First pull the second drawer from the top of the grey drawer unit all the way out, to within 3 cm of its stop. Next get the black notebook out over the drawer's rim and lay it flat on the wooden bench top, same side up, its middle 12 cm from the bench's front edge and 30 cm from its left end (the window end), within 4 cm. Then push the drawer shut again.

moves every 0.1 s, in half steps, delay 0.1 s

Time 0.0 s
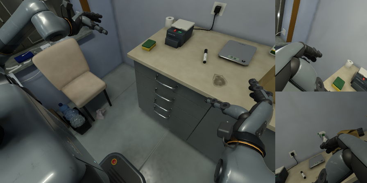C552 R561576304496536593594469516096t517487622i529606624m506607625r482607621e515609181 L455566400578551536537509408096t517513622i529394624m506393625r482393621e344576350

hold
R500502500 L500504500
R500512500e500512500 L500512500e500512500
R500526500e500528500 L500526500e500526500
R500536500e500538500 L500538500e500538500
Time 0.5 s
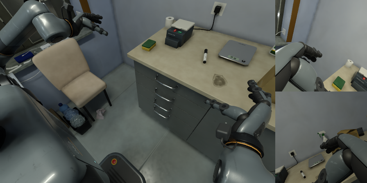C552 R561579304496536593594469516096t517487622i529606624m506607625r482607621e514609181 L455568399578551536537509408096t517513622i529394624m506393625r482393621e344577350

R500544500e497540499 L500546500e499544498
R500550500e496542498 L500548500e498544497
R500548500e497542499 L500546500e499544498
R500542500e500540500 L500542500e500542500
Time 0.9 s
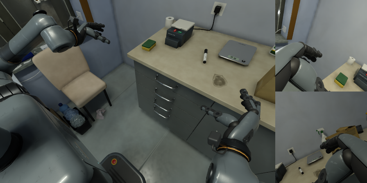C552 R561589304496536593594469516096t517487622i529606623m506607625r482607621e514618180 L455578400578552536537509408096t517513622i529394624m506393625r482393621e344586349

R500540500e500540500 L500540500e500540500
R500538500e500540500 L500538500e500538500
R500538500e500538500 L500536500e500538500
R500536500e502538499 L500536500e500538500
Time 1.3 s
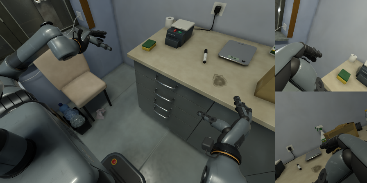C552 R561597304496536593594469516096t517487622i529606624m506607625r482607621e514627180 L455587400578551536537509408096t517513622i529394624m506393625r482393621e344595349

R500538500e502538499 L500538500e500540500
R500538500e500540500 L500538500e500538500
R500538500e500540500 L500536500e500538500
R500538500e500540500 L500538500e500538500
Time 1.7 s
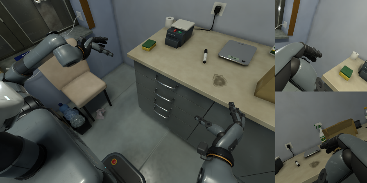C552 R561606304496536593594469516096t517487622i529606624m506607625r482607621e514636180 L455596400578551536537509408096t517513622i529394624m506393625r482393621e344603349

R500540500e500538500 L500540500e500540500
R500540500e500538500 L500540500e500540500
R500536500e503538501 L500534500e501538502
R499526498e508538502 L500526500e502532503
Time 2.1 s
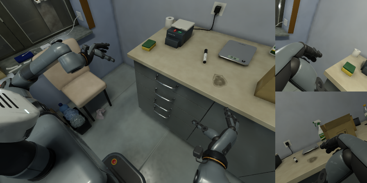C552 R561615304496536593594469516096t517487622i529606624m506607625r482607621e514644180 L455604400578551536537509408096t517513622i529394624m506393625r482393621e344612349

R499514498e507524503 L500516500e502520503
hold
hold
hold
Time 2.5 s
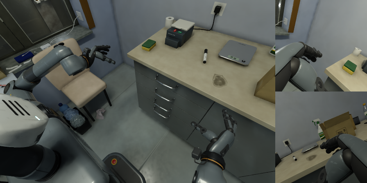C552 R561617304496536593594469516096t517487622i529606623m506607625r482607621e515649181 L455607400578551536537509408096t517513622i529394624m506393625r482393621e344617350

hold
hold
Lt505497501i500497499m500499500
R500500500 L499500498t534477502i501491496m500492499r500497499
Lt557447490i503476486m500480496r499488495
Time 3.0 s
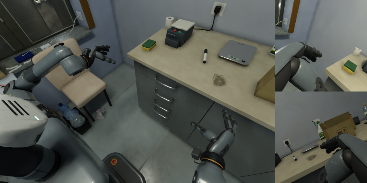C552 R561617304496536593594469516096t517487622i529606624m506607625r482607621e515649181 L455607400578551536537509408096t520511623i529393623m506393625r482393621e344617350

L500500500t554420470i504469477m500463484r498476488
Lt517411454i503471475m500465480r497473484
Lt488433461m500481487r497476482
Li501493492m500490491
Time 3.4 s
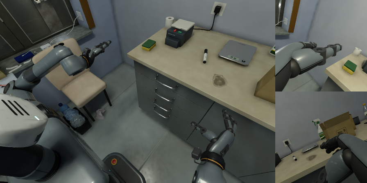C552 R561617304496536593594469516096t517487622i529606624m506607625r482607621e515649181 L455607400578551536537509408047t580422588i533362602m506354608r479367607e344617350

Lt488488494m500496496
Li498516510m500507505r500502501
Lt501502502i496539512m500533515r502520512
Lt502503503i495551506m500553511r504543514
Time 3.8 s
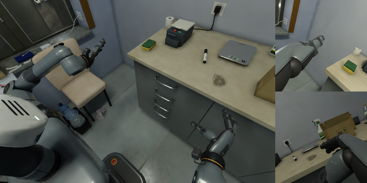C552 R561617304496536593594469516096t517487622i529606624m506607625r482607621e515649181 L455607400578551536537509408023t564400576i532368607m506354608r479359601e344617350

Li496540495m500549501r505554504
Lt503503502i498520494m500531495r504542495
hold
Lt501502501i500503498m500507497
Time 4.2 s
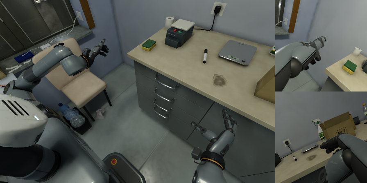C552 R561617304496536593594469516096t517487622i529606624m506607625r482607621e515649181 L455607400578551536537509408000t566404579i527416607m506410614r484417607e344617350

Lr500502499
Lm500503498
L503502501497500495500
L508508502491502487500
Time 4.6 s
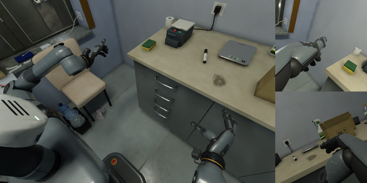C552 R561617304496536593594469516096t517487622i529606624m506607625r482607621e515649181 L455607400578551536537509407000t567405580i527419605m506415611r484421606e344617350

L517514503484502480500e500512500
L522516504477502470500e503512501
L528520502468502461500e506520501
L533526502461502454500e507530500
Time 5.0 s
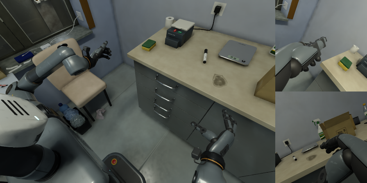C552 R561617304496536593594469516096t517487622i529606624m506607625r482607621e515649181 L459610400587540528536489407000t567405580i527419605m506415611r484421606e345619350

L537528504454502447500e509534499
L539530504446500440500e511538498
L541534503437496434500e513540498
L544538504427494429500e518546498
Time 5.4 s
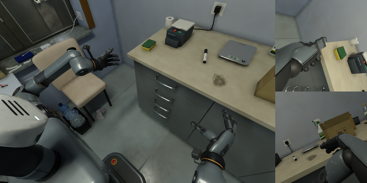C552 R561617304496536593594469516096t517487622i529606624m506607625r482607621e515649181 L468615400598509519521443420000t567405580i527419605m506415611r484421606e347626350

L545540505420494426500e519546496
L545544505414492424500e521546495
L545550505405490422500e525550495
L545558505400490421500e530550494
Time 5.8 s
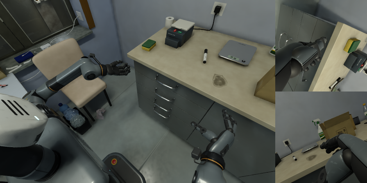C552 R561617304496536593594469516096t517487622i529606623m506607625r482607621e515649181 L478623402589469533479407470000t567405580i527419605m506415611r484421606e352636349

L547566504395490422500e532550493
L547574502390488425500e536548492
L547582497389488426500e539546490
L546590490390488428500e539544490
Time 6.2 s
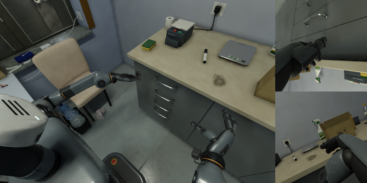C552 R561617304496536593594469516096t517487622i529606624m506607625r482607621e515649181 L487638404562465570429438533000t567405580i527419605m506415611r484421606e359647348

L546596483392488431500e541544489
L546598476397486435500e543540488
L545598467401486437500e544536487
L542598462406486441500e543534485
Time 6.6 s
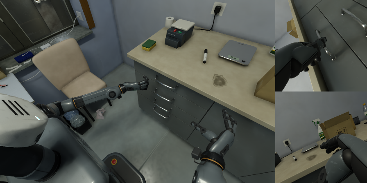C552 R561617304496536593594469516096t517487622i529606624m506607625r482607621e515649181 L496661401544505590411517543000t567405580i527419605m506415611r484421606e369657345

L539592454415486444500e543532485
L535584449425486447500e540528484
L530576448433486452500e538524484
L525568449440488459500e536522485
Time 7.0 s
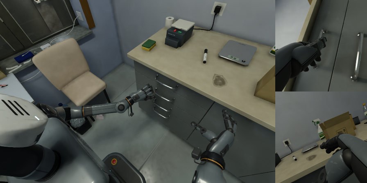C552 R561617304496536593594469516096t517487622i529606623m506607625r482607621e515649181 L505682390544540580428569505000t567405580i527419605m506415611r484421606e378664342

L521560449448488463500e533518487
L518552451456488467500e530516487
L513540459466490472500e525512487
L511532466473492478500e520510491
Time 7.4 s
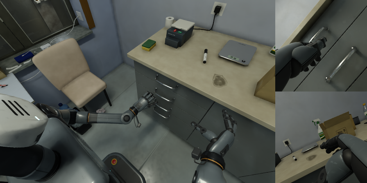C552 R561617304496536593594469516096t517487622i529606624m506607625r482607621e515649181 L509695379550555567450582471000t567405580i527419605m506415611r484421606e386668339

L505524472479494483500e516506491
L504516481485496489500e511504495
L502510489493498493500e508502497
Le504502499
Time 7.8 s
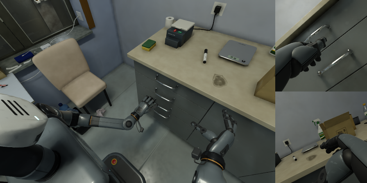C552 R561617304496536593594469516096t517487622i529606624m506607625r482607621e515649181 L510700373554557561462582457000t567405580i527419605m506415611r484421606e389670337

hold
hold
L515500514
L529502528502500499500
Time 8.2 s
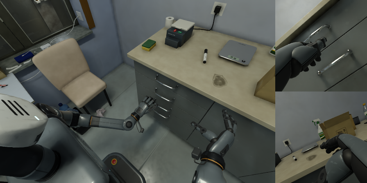C552 R561617304496536593594469516096t517487622i529606623m506607625r482607621e515649181 L511700373555557561462582457000t567405580i527419605m506415611r484421606e389670337

L541504542503498498500
L550506551503498498500
L555506555502500496500
L552506554504500495500
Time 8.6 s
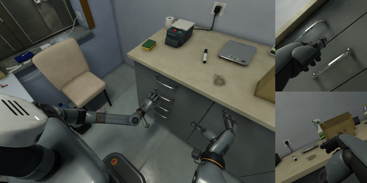C552 R561617304496536593594469516096t517487622i529606624m506607625r482607621e515649181 L521701383555555563464584459000t567405580i527419605m506415611r484421606e399669340

L546508549505500497500
L539514539
L523526523502500499500
L507536507
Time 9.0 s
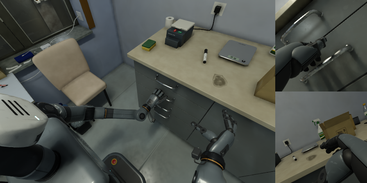C552 R561617304496536593594469516096t517487622i529606623m506607625r482607621e515649181 L530704393556552565466586461000t567405580i527419605m506415611r484421606e413666344

L495534493
L488526486
L480516478
L471506469i500501500r500504499
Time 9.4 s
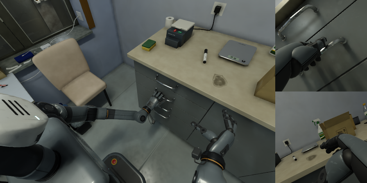C552 R562617304496536593594469516096t517487622i529606624m506607625r482607621e515649181 L529710392556551565466586461000t567405580i527418605m506415611r484417607e417666343

L461502457500500500500i500502499
L449502443i500503499r501508498
L438502431i500504498r501509497
L431500424502502496500r501508497
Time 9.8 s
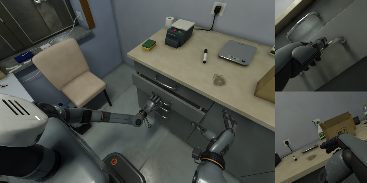C552 R561617304496536593594469516096t517487622i529606624m506607625r482607621e515649181 L521710383556553564465585461000t567405580i527418605m506415611r484419607e408668341

L426500420
L425500418502502499500
L425498418502502499500i500501500
L426498420502504499500
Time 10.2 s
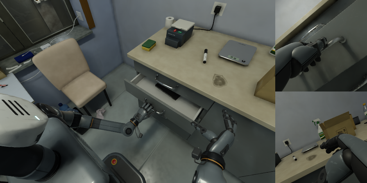C552 R561617304496536593594469516096t517487622i529606624m506607625r482607621e515649181 L507710366558552562464585462000t567405580i527420604m506415611r484423605e391671336

L424498421500504500500r500502499
L424498421499504498500i500500501r500501499
L425498418499506498500
L425498418500506500500r500500499
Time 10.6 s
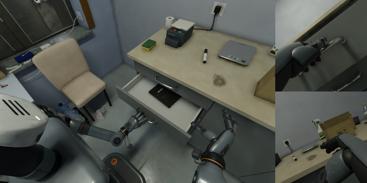C552 R562617304496536593594469516096t517487622i529606624m506607625r482607621e515649181 L492710350560553559462585463000t567405580i527420605m506415611r484423605e377669332

L425498418500506500500i500500499r500499500
L425498418500506500500
L426496420500504500500
L426496420498504501500r500499501
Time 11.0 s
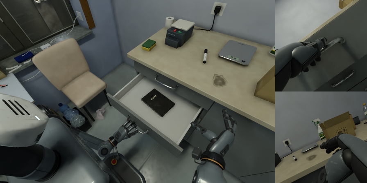C552 R561617304496536593594469516096t517487622i529606624m506607625r482607621e515649181 L477710332562555556459584464000t567405580i527418605m506415611r484423605e365665327

L425496418498504501500
L426496420498504501500i500502499r500499501
L432494425
L440496437500502500500
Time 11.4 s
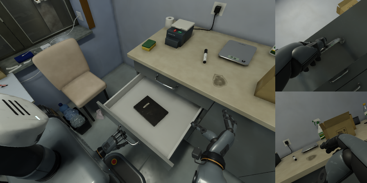C552 R561617304496536593594469516096t517487622i529606624m506607625r482607621e515649181 L462710316563557553456582463000t567405580i527418605m506415611r484422606e355660323

L456496453i500502498
L471496469500502500500
L484498484
hold
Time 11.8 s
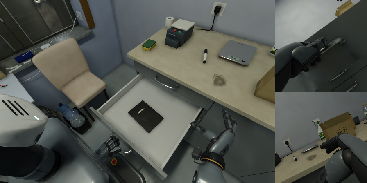C552 R561617304496536593594469516096t517487622i529606623m506607625r482607621e515649181 L454709307563558552455582464000t567405580i527420604m506415611r484422606e351658319

hold
L499498498
hold
L497498495i500501500
L492498491i500501500
L490498490i500501500
L489498488i500501499
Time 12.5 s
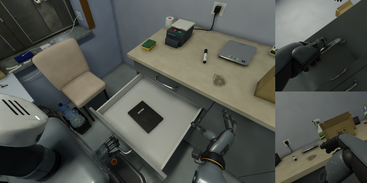C552 R561617304496536593594469516096t517487622i529606623m506607625r482607621e515649181 L453709306563558552455581463000t567405580i527419605m506415611r484422606e350658319

L489498488
L489498488
L489498488
L489498488
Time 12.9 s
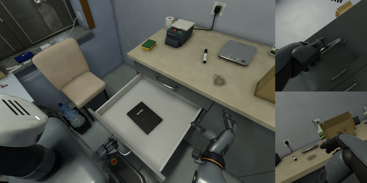C552 R561617304496536593594469516096t517487622i529606624m506607625r482607621e515649181 L451709304563558552455581463000t567405580i527419605m506415611r484422606e350657318

L489498488
L490498490
L492498488
L500498500i500503498
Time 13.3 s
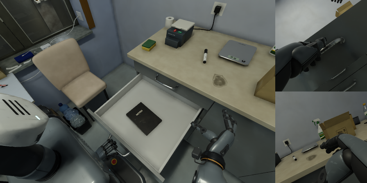C552 R562617304496536593594469516096t517487622i529606624m506607625r482607621e515649181 L450709303563558552455581463000t567405580i527417606m506415611r484422606e349657317

hold
Li500504498
hold
hold
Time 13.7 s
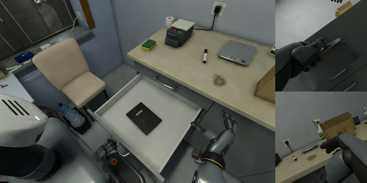C552 R561617304496536593594469516096t517487622i529606624m506607625r482607621e515649181 L450709303563558552455581463000t567405580i527419605m506415611r484422606e349657317

hold
L500498500
L501494502
L501484502
L500468500
L496448498i500500499
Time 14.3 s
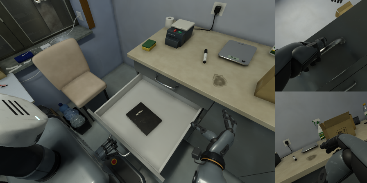C552 R561617304496536593594469516096t517487622i529606624m506607625r482607621e515649181 L451708303563558552455581463000t567405580i527421604m506415611r484422606e349657318

L494432495
L496422498i500498501
L500420500
L501436502
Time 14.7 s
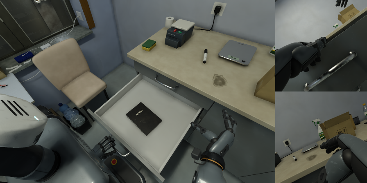C552 R561617304496536593594469516096t517487622i529606624m506607625r482607621e515649181 L450694303563558552455582464000t567405580i527421603m506415611r484422606e345651320

L500456500
L500478500
L500492500
hold
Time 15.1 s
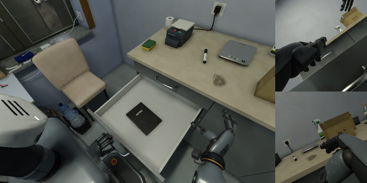C552 R561617304496536593594469516096t517487622i529606624m506607625r482607621e515649181 L450684303563558552455582464000t567405580i527419604m506415611r484422606e342648321

hold
hold
R500490500e500492500 L500492500e500492500
R500476500e500476500 L500476500e500476500
R500462500e500462500 L500462500e500462500
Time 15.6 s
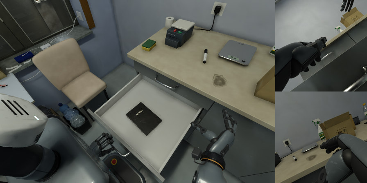C552 R561616304496536593594469516096t517487622i529606623m506607625r482607621e515649181 L450683303563558552455582464000t567405580i527419604m506415611r484422606e342647321

R500450500e504456502 L500452500e498454501
R500446500e507454503 L500446500e498454501
R500452500e503456501 L500452500e498456501
R498458501e500458500 L500458500e500458500
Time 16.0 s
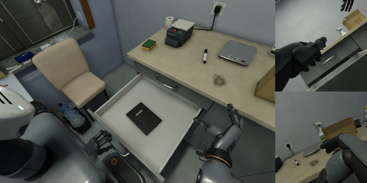C552 R561606304496536593594469516096t517487622i529606623m506607625r482607621e516640181 L450673303563558552455582464000t567405580i527419604m506415611r484422606e342638321

R498460501e497458499 L500460500e500458500
R500462500e496458498 L500460500e500458500
R500470500e492460496 L500468500e502460499
R500482500e493474497 L500482500e502474499
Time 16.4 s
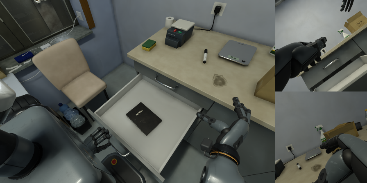C552 R561597304496536593594469516096t517487622i529606623m506607625r482607621e516630181 L450664303563558552455582464000t567405580i527419604m506415611r484422606e342628321

hold
hold
hold
R500498500
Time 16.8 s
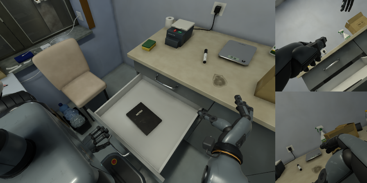C552 R561595304496536593594469516096t517487622i529606623m506607625r482607621e515627181 L450661303563557552455582464000t567405580i527419604m506415611r484422606e342625321

hold
Lt503503502i500499503
Lt511524516i500493513m500496504r500498502
Lt504556534i501480517m500489509r499491509
Lt475582542i502479515m500482512r499481513
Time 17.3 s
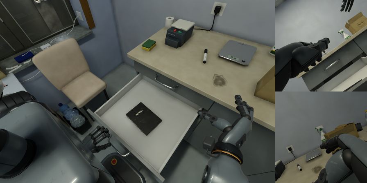C552 R561595304496536593594469516096t517487622i529606623m506607625r482607621e515627181 L450661303563558552455582464000t574417588i527414613m506413613r484420607e342625321

Lt444581529m500484509r498477512
Lt451557511i500497502m500490504r498482506
Lt468529499i500499500m500495502
Lt487513496m500498500
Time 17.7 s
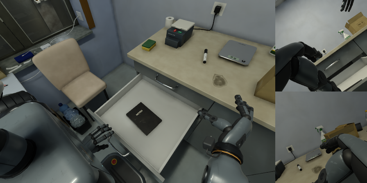C552 R561595304496536593594469516096t517487622i529606623m506607625r482607621e515627181 L450661303563558552455582464093t527504625i529396624m506394624r482395621e342625321

Lt492502499i500501500m500501500r500501500
L508500512499502503500t496493501i499506501m500507500r501507500
L519502528502508506500t498487501i499511500m500512500r501512500
L533504548503514515500t500485501i499509499m500512500r501512500
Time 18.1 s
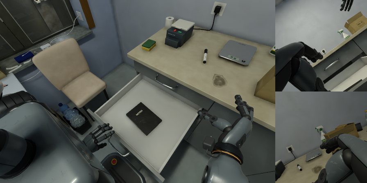C552 R561595304496536593594469516096t517487622i529606623m506607625r482607621e515627181 L452661305563558551454581464091t517507623i528402626m506397625r482398621e342625322

L546504568505518521500t500489500m500512500r501512500
L555504581504520524500t500491500i499506499m500512500r501512500
L562506586505522525500m500505500r500505500
L562506586506524527500i499506500m500505500r500505500
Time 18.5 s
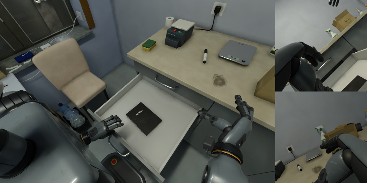C552 R561595304496536593594469516096t517487622i529606623m506607625r482607621e515627181 L462663320560567545437573474063t517492624i527411625m506413625r484414621e344621333

L559506586506524527500t500499500i500501500m500501500
L555508584506524527500t500494500i500503500m500503500
L550512580508524529500t500499500e534472559
L542516575504524527500t500496500i500504500m500502500e535468558
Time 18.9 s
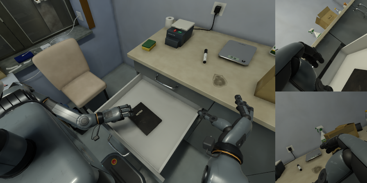C552 R561595304496536593594469516096t517487622i529606623m506607625r482607621e515627181 L474666338552577538420559491056t517488624i527415625m506415625r484416621e350616346

L535520573500524524500t500502500i500501500
L529524570494526523500
L522526567486526522500
L511532563482524520500
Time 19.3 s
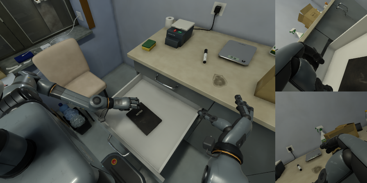C552 R561595304496536593594469516096t517487622i529606623m506607625r482607621e515627181 L481671354543586526410543506055t517489624i527417625m506417625r484417621e358609358

L502536557482524520500
L497538553482524520500
L495540549482524520500
L496544544482526520500
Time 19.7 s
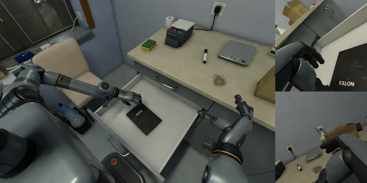C552 R561595304496536593594469516096t517487622i529606623m506607625r482607621e515627181 L482679366533594507407531518056t517489624i527417625m506417625r484417621e364604364

L500548539482526520500
L503552532489528515500
L503554525497528507500
L503550515500524500500
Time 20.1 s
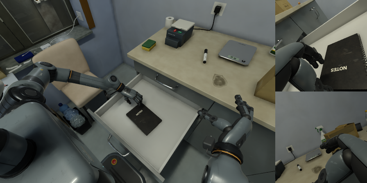C552 R561595304496536593594469516096t517487622i529606623m506607625r482607621e515627181 L481690373521597491409523534056t517489624i527417625m506417625r484417621e376606370

L503538508500518500500
L502522503500510500500
hold
hold
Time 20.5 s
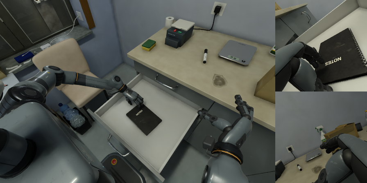C552 R561595304496536593594469516096t517487622i529606623m506607625r482607621e515627181 L482698375520597488413523544056t517489624i527417625m506417625r484417621e383612369

L499500498
hold
hold
hold
hold
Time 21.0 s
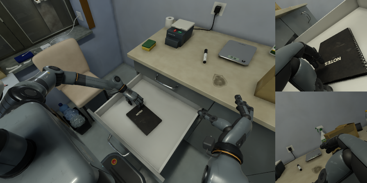C552 R561595304496536593594469516096t517487622i529606623m506607625r482607621e515627181 L482698374520597489413523544056t517489624i527417625m506417625r484417621e383612369

L499502498
L501512497
L503520493
L505520489502502499500
L506516488501500497500
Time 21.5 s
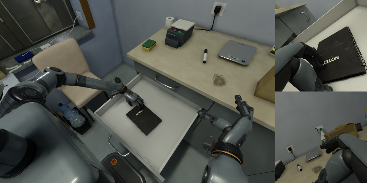C552 R561595304496536593594469516096t517487622i529606623m506607625r482607621e515627181 L482701373520597489413523544056t517489624i527417625m506417625r484417621e383614369

L506514488
L504514485498500497500
L506512481
L509508477495502496500
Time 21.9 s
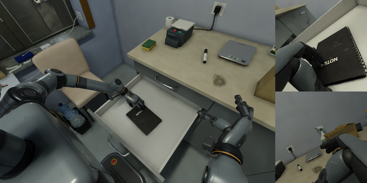C552 R561594304496536593594469516096t517487622i529606623m506607625r482607621e515627181 L483701371522597489414524544060t514493623i527417625m506417625r484417621e384616368

L515506475494504492500t503495500
L520504469494506492500t504495500
L529502461494508492500t504493500
L540500453495512493500
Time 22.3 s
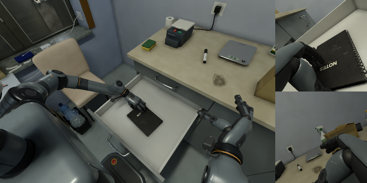C552 R561595304496536593594469516096t517487622i529606623m506607625r482607621e515627181 L487701366524596486416528547059t516492623i527417625m506417625r484417621e385617367

L548500446498514497500t503494500
L551500440499516498500
L551498440499516498500
L551496443499514498500
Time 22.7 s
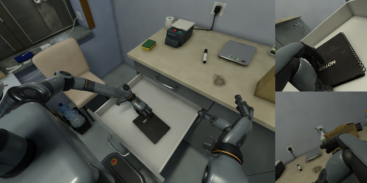C552 R561595304496536593594469516096t517487622i529606623m506607625r482607621e515627181 L497701354524595482422530555055t518488623i527417625m506417625r484417621e393620367

L544498451500512500500t500497500
L534500462500510500500t499498501
L524502471500508500500
L516502481t499500500
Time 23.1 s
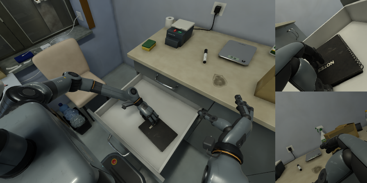C552 R561595304496536593594469516096t517487622i529606623m506607625r482607621e515627181 L506701344523595480428531562054t518487624i527417625m506417625r484417621e403622367

L509502492499502498500t499500500
hold
L500502500
L500502500500500500500t499500500
hold
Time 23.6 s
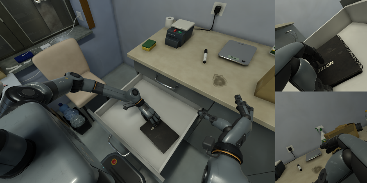C552 R561595304496536593594469516096t517487622i529606623m506607625r482607621e515627181 L508701343523595479429531563055t517488624i527417625m506417625r484417621e405623366

L500502500
L505502497
L508502490
L501502484t499500500
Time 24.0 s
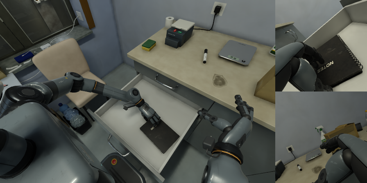C552 R561595304496536593594469516096t517487622i529606623m506607625r482607621e515627181 L508701342523595479429531563056t517489624i527417625m506417625r484417621e406623366

L495502479
L491502477t501499500
L491502477
L490502478t503498500
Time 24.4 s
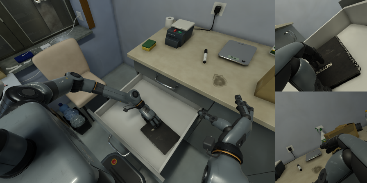C552 R561595304496536593594469516096t517487622i529606623m506607625r482607621e515627181 L508701339523595480429530563057t515491624i527417625m506417625r484417621e405623366

L492502478
L501502480t503497500
L507502485t503497500
L508504490
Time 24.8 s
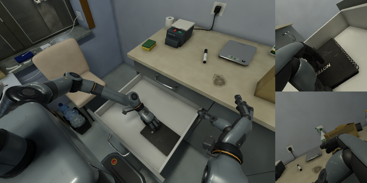C552 R561595304496536593594469516096t517487622i529606623m506607625r482607621e515627181 L507701335523595480429530563058t516492623i527417625m506417625r484417621e404623367

Lt502494500
L502504496t502492500
L502504496497500499500
Lt501491500
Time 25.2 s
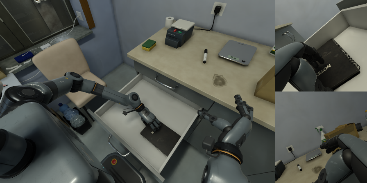C552 R561595304496536593594469516096t517487622i529606623m506607625r482607621e515627181 L507701334522595480428530563060t517494623i527417625m506417625r484417621e405622367

Lt501490500
hold
L504504492t501489500
L506502491t501489500
L504498492497500499500t501488500
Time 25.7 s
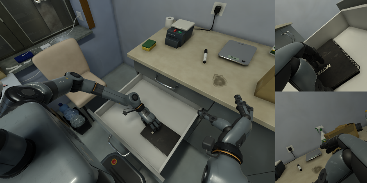C552 R561595304496536593594469516096t517487622i529606623m506607625r482607621e515627181 L507701334522595480428530563060t517493623i527417625m506417625r484417621e405622367

L504494492t501487500
L505492494t501486500
L507488493t501485500
L509482492t501484500
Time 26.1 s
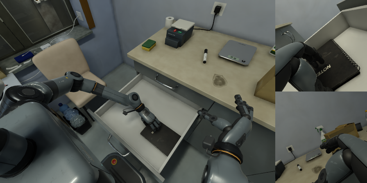C552 R561595304496536593594469516096t517487622i529606623m506607625r482607621e515627181 L507700334521595479428530563060t517494623i527417625m506417625r484417621e405622367

L508478490498500497500t501483500
L511474488t501481500
L515468487t502480499
L518460483t502478499
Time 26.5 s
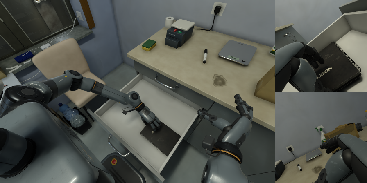C552 R561595304496536593594469516096t517487622i529606623m506607625r482607621e515627181 L508696333522595479428531562063t516497624i527417625m506417625r484417621e405620368

L521454481496500498500t502475499
L525450476t502473498
L530450470497502495500t501470498
L533448467t502467498
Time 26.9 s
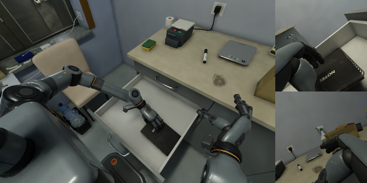C552 R561594305496536593594469516096t517487622i529606623m506607625r482607621e515627181 L510687332522595479428531562067t517501623i527417625m506417625r484417621e406615371

L537446462495502496500t501464497
L540448460t502461496
L544452458494502495500t502458495
L544456455t502456494
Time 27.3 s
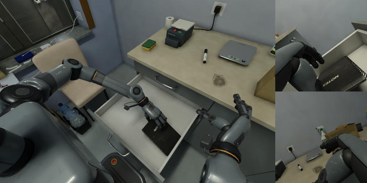C552 R560594305496536593593468516096t517487622i529606623m506607625r482607621e515627181 L514675328522595479427530562069t517503623i527417625m506417625r484417621e410607374

L544460455493504493500t502454493
L546464454492504491500t502455493
L545470452t502458492
L544476455494502495500
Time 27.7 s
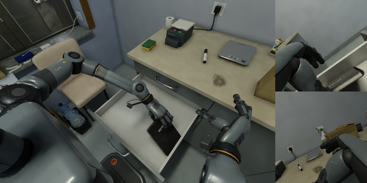C552 R560594304496536593593468516096t517487622i529606623m506607625r482607621e514627181 L520662323523595479428531562060t516493623i527417625m506417625r484417621e416598376

L545478457495504496500t503465493
L544484458496504498500t503473495
L538482460498502501500t502493499
L532476466501500502500t501505503
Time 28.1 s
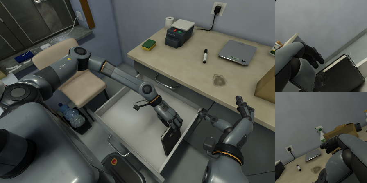C552 R562595303496536593594469516096t517487622i529606623m506607625r482607621e514627180 L529656315521595479429530563024t518458616i527417625m506417625r484417621e426592375

L532472468502500503500t499523506
L538480467502498503500t499526506
L544490462503498505500t499525504
L544498462505500504500t499518502
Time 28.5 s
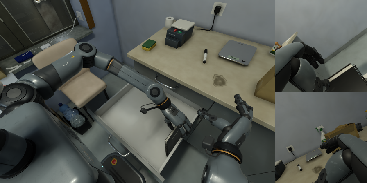C552 R561594304496536593594469516096t517487622i529606623m506607625r482607621e515627181 L537651308519596481427527563044t518478622i527417625m506417625r484417621e437585372

L536498471505502504500t499514501
L524496481t499511501
L516496489501500502500t499508500
R500500500 L510496490
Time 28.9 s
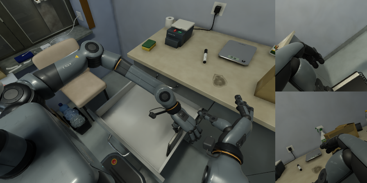C552 R561595304496536593594469516096t517487622i529606623m506607625r482607621e515627181 L544649302516597484427523564060t517493624i527417625m506417625r484417621e447580366

L507498493502500499500t499501500
L504498495502500499500t500495500
Lt500494500
hold
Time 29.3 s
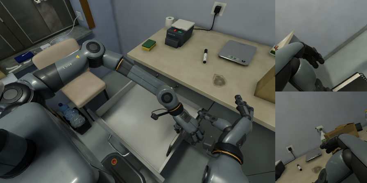C552 R561595304496536593594469516096t517487622i529606623m506607625r482607621e515627181 L545649301516598485427522565060t517494624i527417625m506417625r484417621e449579364

L498500501
hold
Li500501500m500501500r500501500
L500494500501500502500t500495500i500505500m500505500r500505500
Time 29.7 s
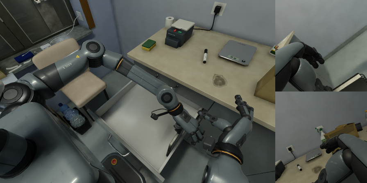C552 R561595304496536593594469516096t517487622i529606623m506607625r482607621e515627181 L545649301516598485427522564057t517490624i527417625m506417625r484417621e449579364

L501486502505500504500
L486490512507500507500i500505500m500505500r500505500
L464504529508500509500t500496500i500505500m500505500r500505500
L463524530510500510500t500496500i500505500m500505500r500505500
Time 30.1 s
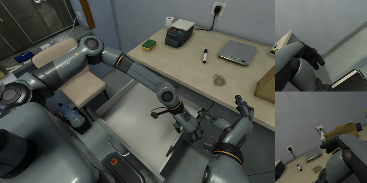C552 R562595304496536593594469516096t517487622i529606623m506607625r482607621e515627181 L543647303512599488426517565047t517486624i526422625m506422625r485422621e449575364

L476542519510500510500t500496500i500505500m500505500r500505500
L489554505507500510500t500496500i500505500m500505500r500505500
L498560501505500507500t500496500i500505500m500505500r500505500
L500554500t500496500i500505500m500505500r500505500
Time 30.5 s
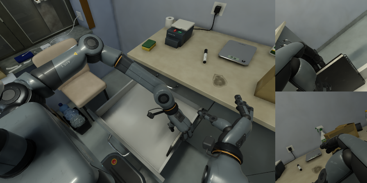C552 R561595304496536593594469516096t517487622i529606623m506607625r482607621e515627181 L538657306505600494425508566036t517481624i526429625m506429625r485428621e449573364

L498546501t500495500i500505500m500505500r500505500
L498532501t500495500i500505500m500505500r500505500
L500522500t500495500i500505500m500505500r500505500
L499512498t500495500i500505500m500505500r500505500
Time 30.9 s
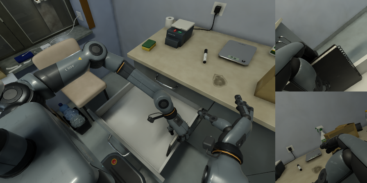C552 R561595304496536593594469516096t517487622i529606623m506607625r482607621e515627181 L538666307505600494425507566025t517476624i525435625m506435625r486434621e450580363

L499506498t500495500i500505500m500505500r500505500
Lt500495500i500505500m500505500r500505500
Lt500495500i500505500m500505500r500505500
Lt500495500i500505500m500505500r500505500
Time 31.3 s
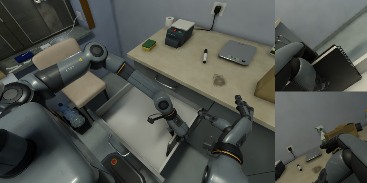C552 R561595304496536593594469516096t517487622i529606623m506607625r482607621e515627181 L538667306505600495425507566013t517470624i525441625m506441625r486440621e451581363

Lt500499500i499506500m500506500r500505500
Lt501491497i500504498m500502498r501506500
Lt502478492i499510495m500504496r500504500
Lt504466486i499514493m500506496r500504498
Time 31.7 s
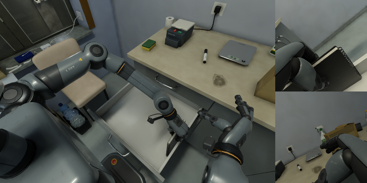C552 R561595304496536593594469516096t517487622i529606623m506607625r482607621e515627181 L538667306505600495425507566009t517470624i524444625m506444625r487445622e451581363

Lt504467486i499516493m500508497r501506497
Lm500509496
Li499517492
hold
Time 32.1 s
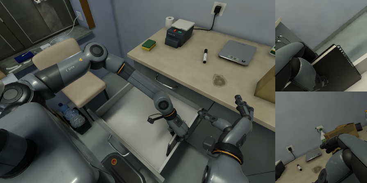C552 R561595304496536593594469516096t517487622i529606623m506607625r482607621e515627181 L538667306505600495425507566007t517467623i524443624m506444624r487445622e451581363

hold
L500498500
L501496502
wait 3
L494476502499498498500
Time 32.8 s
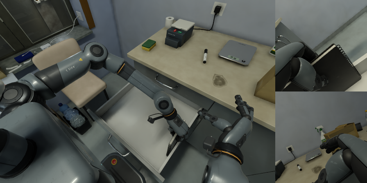C552 R561595304496536593594469516096t517487622i529606623m506607625r482607621e515627181 L538667307504600495425507566007t517467623i524443624m506444624r487445622e451581363

L487452509499494498500
L481430518498490494500
L475414524499488491500
L473410531498486482500
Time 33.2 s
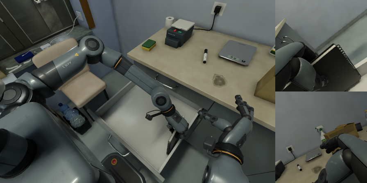C552 R562595304496536593594469516096t517487622i529606623m506607625r482607621e515627181 L536658308507600494423509563007t517467623i524443624m506444624r487445621e447573365

L473414535498486472500
L474418540499486467500
L475420544499484467500
L475422544499484467500
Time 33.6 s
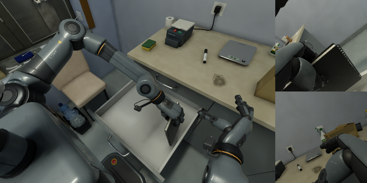C552 R561595304496536593594469516096t517487622i529606623m506607625r482607621e515627181 L531639316526596495420525554007t517467623i524443624m506444624r487445621e431560372

L477422545499484467500
L477422545499486467500m500508496r500506497
L477422545499486467500e421502508
L477424545501484466500
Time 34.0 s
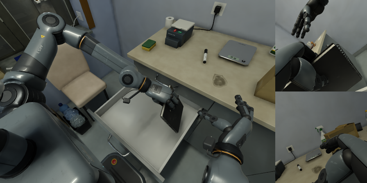C552 R561595304496536593594469516096t517487622i529606623m506607625r482607621e515627181 L527622326550586499423546544007t517467623i524443624m506444624r487445621e412557375

L479426544499484464500
L480434545498484465500
L483442550499484467500e444522500
L489452554499486467500e456520499
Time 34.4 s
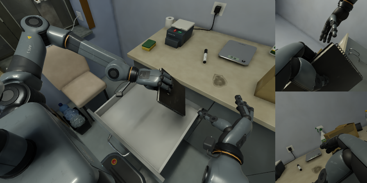C552 R561595304496536593594469516096t517487622i529606623m506607625r482607621e515627181 L523605337571570506432565535007t518467623i524443624m506444624r487446621e396558376

L494464555499484467500e471520500
L497476548500480471500
L499484542499474474500
L502492535499470477500
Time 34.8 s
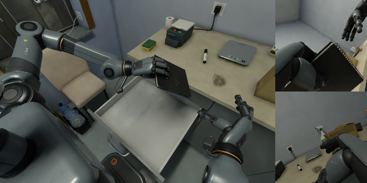C552 R561595304496536593594469516096t517487622i529606623m506607625r482607621e515627181 L521596349584552516445579526007t518467623i524443625m506444624r487446621e389562376

L504496534500468478500t502470487i498519492m500508497
L504502534499466481500
L505504535499466481500e536528509
L507506534498468480500e544528508
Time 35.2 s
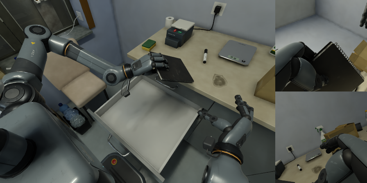C552 R561595304496536593594469516096t517487622i529606623m506607625r482607621e515627181 L522596359584538538455588512007t518466623i524442625m506444625r487446621e396569378

L508506536498468480500
L509510538499468481500
L512512538501468480500
L513514540500468478500
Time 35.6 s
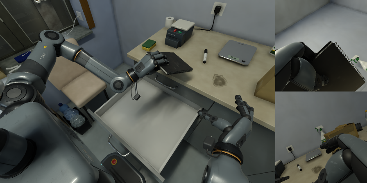C552 R561595304496536593594469516096t517487622i529606623m506607625r482607621e515627181 L523597366578529555464593502007t518466623i524442625m506444625r487446621e403575379

L513518540498466480500e560544495
L514518539498468480500
L514516539501468480500
L513514537500470483500
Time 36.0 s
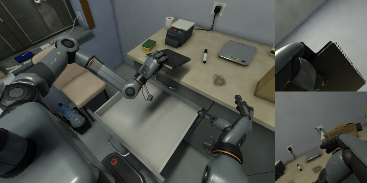C552 R561595304496536593594469516096t517487622i529606623m506607625r482607621e515627181 L526601376566519573479598494007t518466623i524442625m506444625r487446621e415585378

L509512530500476486500
L506508520499484488500
L503504512500490493500
L502500506501494497500
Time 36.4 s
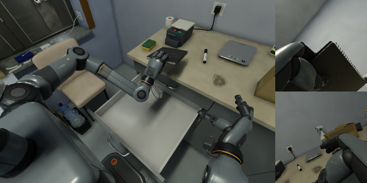C552 R561595304496536593594469516096t517487622i529606623m506607625r482607621e515627181 L528604383553513584491599491007t518466623i524442625m506444625r487446621e423593376

hold
L500498500502500499500t501471487
hold
hold
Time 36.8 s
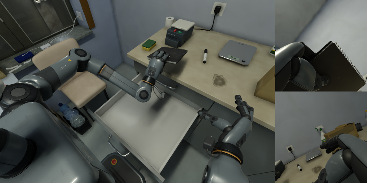C552 R561595304496536593594469516096t517487622i529606623m506607625r482607621e515627181 L528604384551512585493599490007t518466623i524442625m506444625r487446621e424594375

L500516500502500499500
L500536500
L500552500e513522491
L501560502502500499500e514526488
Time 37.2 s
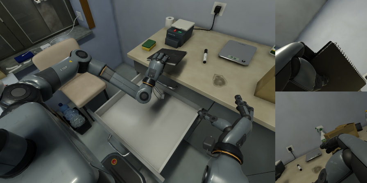C552 R561595304496536593594469516096t517487622i529606623m506607625r482607621e515627181 L528608384551511585493599491007t517466623i524442625m506444625r487446621e425596374

L502564503e514534485
L501564502502500499500e516534484
L500560500
L501550502502500499500
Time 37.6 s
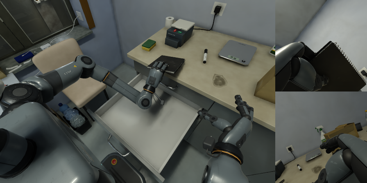C552 R561595304496536593594469516096t517487622i529606623m506607625r482607621e515627181 L528622385551511585494599491007t517466623i524442625m506444625r487446621e428603371

L501538502
L500526500
L500522500
L500518500
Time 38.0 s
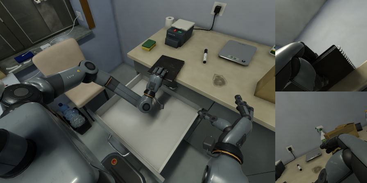C552 R561595304496536593594469516096t517487622i529606623m506607625r482607621e515627181 L529631385551509586494600493007t516468623i524445624m506444625r487445621e430608369

L499510498i499515493m500507496
L499504498497500499500
L500500500
hold
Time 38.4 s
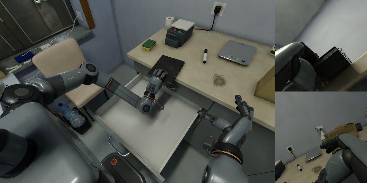C552 R561595304496536593594469516096t517487622i529606623m506607625r482607621e515627181 L529634385551510585494600492007t516468623i524445624m506445624r487445621e430610368

L500500500500500500500t503476492i499511495m500505498r500504498
Lt501491498i500504499m500502500r500501499
L498502501t500501500i500499500m500499500r500499500
L498504501i500498500m500498500r500498500
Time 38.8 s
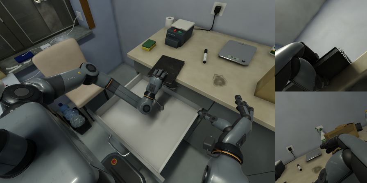C552 R561595304496536593594469516096t517487622i529606623m506607625r482607621e515627181 L529634385551510585494600492009t516470624i524445624m506445624r487445620e430610368

L499506498t500501500i500498500m500498500r500498500
L498508497t500501500i500498500m500497500r500497500
L495506493498500501500t500505500i501494500m500493500r500495500
L490500482490500507500t500509500i501487500m500487500r499488500
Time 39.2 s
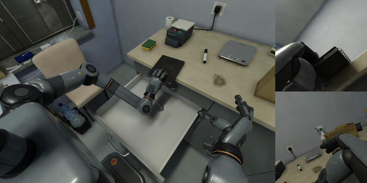C552 R561595304496536593594469516096t517487622i529606623m506607625r482607621e515627181 L528635385551510585495600492014t516471624i525441625m506440625r486441621e430610367

L482490471480502514500t501512499i502482499m500481499r498483500e478480518
L473484460472502516500t501515500i502480500m500482500r498483500e471476522
L471482454471500518500m500488500r499488500e469482519
L477478463470500520500i501494500r499491500e471484515
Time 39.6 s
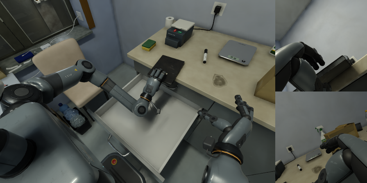C552 R561595304496536593594469516096t517487622i529606623m506607625r482607621e515627181 L524634377550529582485596476049t517486624i527420624m506420624r485423621e426607371

L485472479469500519500i500499500r500495500e476478514
L495470493469500519500
L503472505470500520500
L507476510474500518500
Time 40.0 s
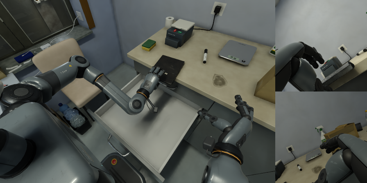C552 R561595304496536593594469516096t517487622i529606623m506607625r482607621e515627181 L521629373544554572471584454056t517490624i527417624m506417624r484417621e420603374

L507484510477500513500
L503490505486500507500
L501496502
hold
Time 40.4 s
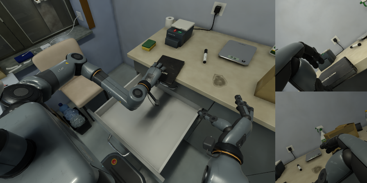C552 R561595304496536593594469516096t517487622i529606623m506607625r482607621e515627181 L522626375538567563464574443056t517490624i527417624m506417624r484417621e418600375

hold
L501500509
L505500518498498501500
L507498524e499490503
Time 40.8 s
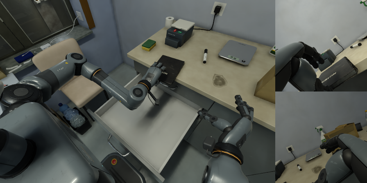C552 R561595304496536593594469516096t517487622i529606623m506607625r482607621e515627181 L523626376538567564464574443056t517490624i527417624m506417624r484417621e418600375

L510498525497500502500e498488504
L514500527497500502500e499490503
L520500532495500503500e504490502
L526498538493500505500t500498499e510490500
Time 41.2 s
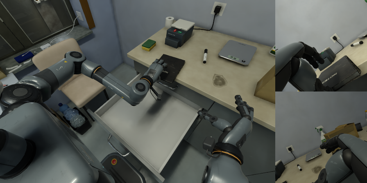C552 R561595304496536593594469516096t517487622i529606623m506607625r482607621e515627181 L525626382536569562463572441057t517491624i527417624m506417624r484417621e418598376

L531498545493500505500e510490500
L532496546492500503500e512490499
L529498543492500503500t500497500e512490499
L525498536495500503500
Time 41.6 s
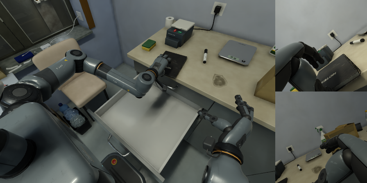C552 R561595304496536593594469516096t517487622i529606623m506607625r482607621e515627181 L532626391534574558461567437057t517491623i527417624m506417624r484417621e420596376

L522500531495500503500
L517500525495500503500
L511500519
Lt501498501
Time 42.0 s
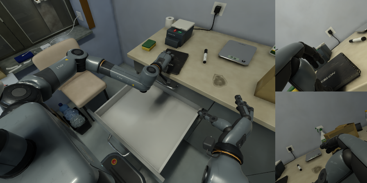C552 R561595304496536593594469516096t517487622i529606623m506607625r482607621e515627181 L536626397532577555459563434056t517490623i527417624m506417624r484417621e422595375

L502500503
hold
hold
hold
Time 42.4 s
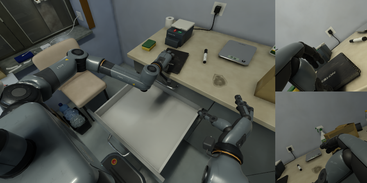C552 R561595304496536593594469516096t517487622i529606623m506607625r482607621e515627181 L536626398532577555459564434055t517488624i527417624m506417624r484417621e423594375

hold
L500502500t500501500
hold
hold
hold
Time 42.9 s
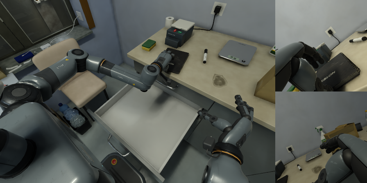C552 R561595304496536593594469516096t517487622i529606623m506607625r482607621e515627181 L536626398532577555459564434055t517489624i527417624m506417624r484417621e423595375

L480494489499502498500t500504499i500497500m500497500r500497500
L459488479501504497500t500507499i501494500m500494500r499494500
L436492471505504497500e441492514
L419504463507504495500e430494512
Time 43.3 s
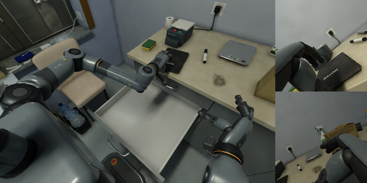C552 R561595304496536593594469516096t517487622i529606623m506607625r482607621e515627181 L530625395534576555459565436063t517493623i527413624m506413624r484413621e419594376

L410522460507506493500e420504507
L408538461507508493500e418510501
L408548461510508493500e419516495
L408548461510508493500e423514490
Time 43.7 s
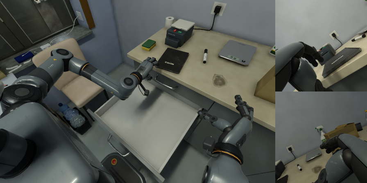C552 R561595304496536593594469516096t517487622i529606623m506607625r482607621e515627181 L511630386541571557459570442067t517495623i527411624m506412624r484411621e402595378

R500500500 L408548461509508492500e426506488
L408548461509508492500
L408548461510508493500
L408548461510508493500
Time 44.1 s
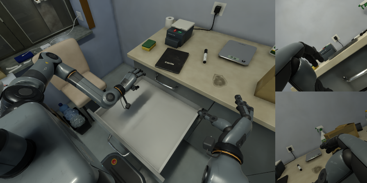C552 R561595304496536593594469516096t517487622i529606623m506607625r482607621e515627181 L491640378549564560461577450068t517495623i527411624m506411624r484411621e385597375

L410548460509506492500e443502481
L410546460507506493500e452500480
L408544459510508493500e454498478
L407542457510508493500e456498479
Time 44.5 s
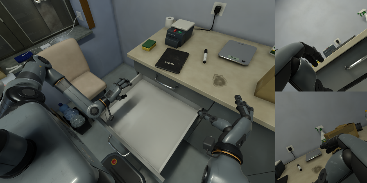C552 R561595304496536593594469516096t517487622i529606623m506607625r482607621e515627181 L472649369555557561463582457068t517495623i527411624m506411624r484411621e373597371

L406540455505508497500e458494478
L408536454500506500500e462490480
L409532453498506504500
L410528450495506506500
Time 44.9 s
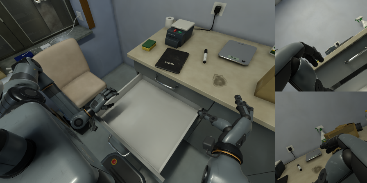C552 R561595304496536593594469516096t517487622i529606623m506607625r482607621e515627181 L452656358560554559462584462068t517495623i527411624m506411624r484411621e363596366

L408526447493506507500
L408524447494506509500
L409522446494506509500
L412522446493506507500
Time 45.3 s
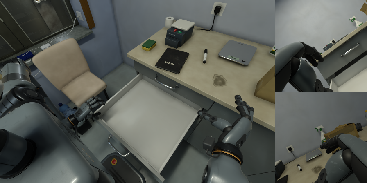C552 R561595304496536593594469516096t517487622i529606623m506607625r482607621e515627181 L432662346559560554456580460068t517495623i527411624m506411624r484411621e355591361

L414530450491504508500
L418540452491504508500
L434560460487506513500
L451578471486504519500
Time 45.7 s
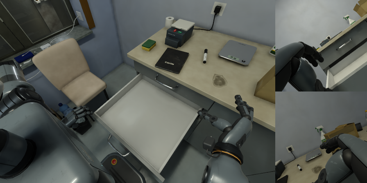C552 R561595304496536593594469516096t517487622i529606623m506607625r482607621e515627181 L413669335557567548449574457068t517495623i527411624m506411624r484411621e350591356

L473584485485502520500
L492580496485500517500
L501562502487500513500
L501540502492500510500
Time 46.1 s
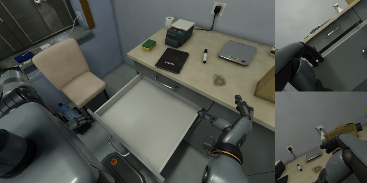C552 R561595304496536593594469516096t517487622i529606623m506607625r482607621e515627181 L408687332549578539440562450068t517496623i527411624m506411624r484411621e351598355

L501520502
hold
hold
hold
hold
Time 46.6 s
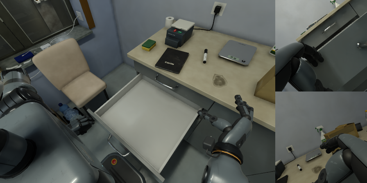C552 R561595304496536593594469516096t517487622i529606623m506607625r482607621e515627181 L408691332546581537438559449068t517496623i527411624m506411624r484411621e352601355

L510502510
L519502521
L524502525501500502500
L526502528
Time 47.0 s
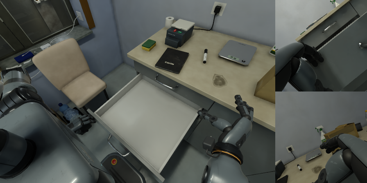C552 R561595304496536593594469516096t517487622i529606623m506607625r482607621e515627181 L410691335546581537437559449067t517496623i527411624m506413624r484411621e352600356

L537504540500498500500
L546504549500496500500m500497500
L558504560502496499500
L566504568502494499500m500496500
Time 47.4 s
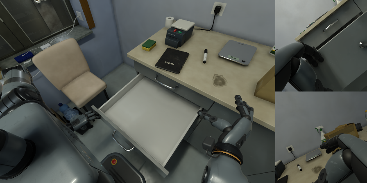C552 R561595304496536593594469516096t517487622i529606623m506607625r482607621e515627181 L418692343545580539439560448067t517496623i527411624m506414624r484411621e353599358

L572504577502494499500m500495501e527502522
L573504578502494499500e531502525
L577504580502494499500
L577504580501494497500m500496500
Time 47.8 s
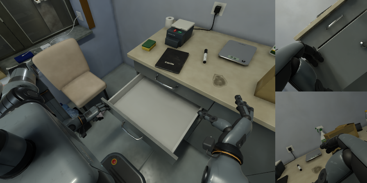C552 R561595304496536593594469516096t517487622i529606623m506607625r482607621e515627181 L433693359545578543442562447068t517496623i527411624m506412625r484411621e359600362

L576502579501494497500
L576502579502494499500
L576502579502494499500e541512521
L576504579502496499500m500496500
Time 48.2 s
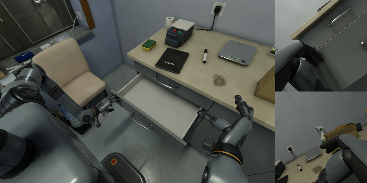C552 R561595304496536593594469516096t517487622i529606623m506607625r482607621e515627181 L448693376544577547447564445068t517496623i527411624m506411625r484411621e365603365

L576504579502496499500
L576502579502494499500
L576502579502494499500e552518515
L576502579502494499500
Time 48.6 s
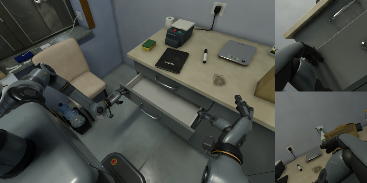C552 R561595304496536593594469516096t517487622i529606623m506607625r482607621e515627181 L464694392543575550450566444068t517496623i527411624m506411625r484411621e374607368

L574504580502494499500
L571504575502494499500
L562502566502494499500m500498500e553516507
L553502556
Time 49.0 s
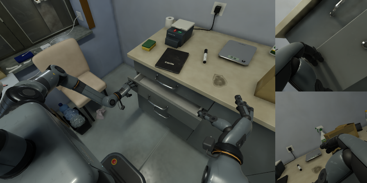C552 R561595304496536593594469516096t517487622i529606623m506607625r482607621e515627181 L479695408542573553454568443069t517496623i527411624m506410625r484411621e385612370

L542500544500498500500m500499500
L533500533500498500500
L523500526m500500501
L519500521
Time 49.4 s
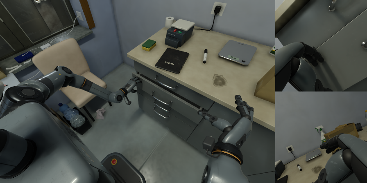C552 R561595304496536593594469516096t517487622i529606623m506607625r482607621e515627181 L487695417542573554456569442068t517496623i527412624m506410625r484411621e394615370

L518502519
L518502519i500499501m500499500
L518502519
L514500517
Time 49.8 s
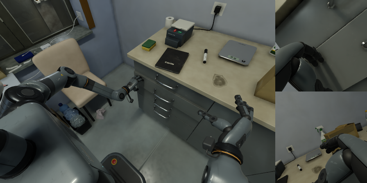C552 R561595304496536593594469516096t517487622i529606623m506607625r482607621e515627181 L491695421542573555456569442068t517496623i527412625m506410625r484411621e397616370

L507500507m500501500
L501500502i500500499
hold
hold
Li500499500m500500499
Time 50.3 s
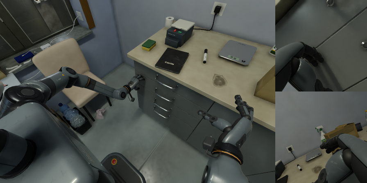C552 R561595304496536593594469516096t517487622i529606623m506607625r482607621e515627181 L492695423542573554455568442068t517496623i527412624m506411625r484411621e399617370

hold
L498500501
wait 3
L485494489t500504500i501494500m500496500r500496500
L469488475t500510500i501490500m500490500r499490500e470482506
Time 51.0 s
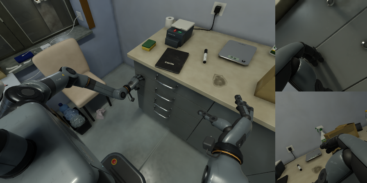C552 R561595304496536593594469516096t517487622i529606623m506607625r482607621e515627181 L492695423542573554455568442068t517496623i527412625m506411624r484411621e399617370

L451484461t500513500i501485499m500485500r499487500e456474506
L439478454t500513499i501488499m500486500r499487500e445472504
L429476447r499491500e435470501
L427476443t500504499e434468496
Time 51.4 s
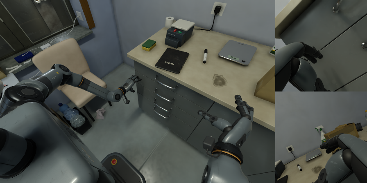C552 R561595304496536593594469516096t517487622i529606623m506607625r482607621e515627181 L482692415541573554455568442096t517509623i529396624m506397624r482398621e389611371

L434478446e445470494
L442480455e454472493
L459484468e467480494
L473492478500498500500e481488496
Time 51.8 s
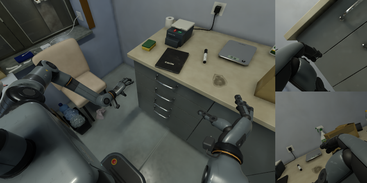C552 R561595304496536593594469516096t517487622i529606623m506607625r482607621e515627181 L468686404541573554455568442096t517513622i529394624m506393624r482393621e377604370

L488496489e492494498
L496498498
hold
hold
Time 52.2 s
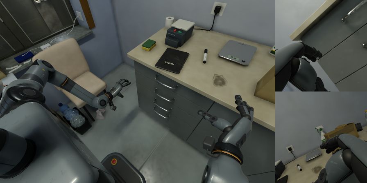C552 R561595304496536593594469516096t517487622i529606623m506607625r482607621e515627181 L464685401541573555456568442096t517513622i529394624m506393624r482393621e374603370

hold
hold
hold
hold
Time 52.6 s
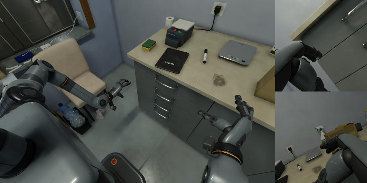C552 R561595304496536593594469516096t517487622i529606623m506607625r482607621e514627181 L464685401541573555456568442096t517513622i529394624m506393624r482393621e374603370

hold
hold
hold
hold
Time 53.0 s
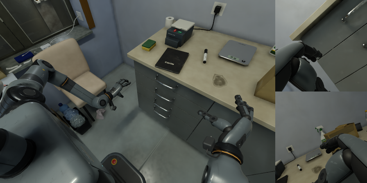C552 R561595304496536593594469516096t517487622i529606623m506607625r482607621e514627181 L464685401541573555456568442096t517513622i529394624m506393624r482393621e374603370

done
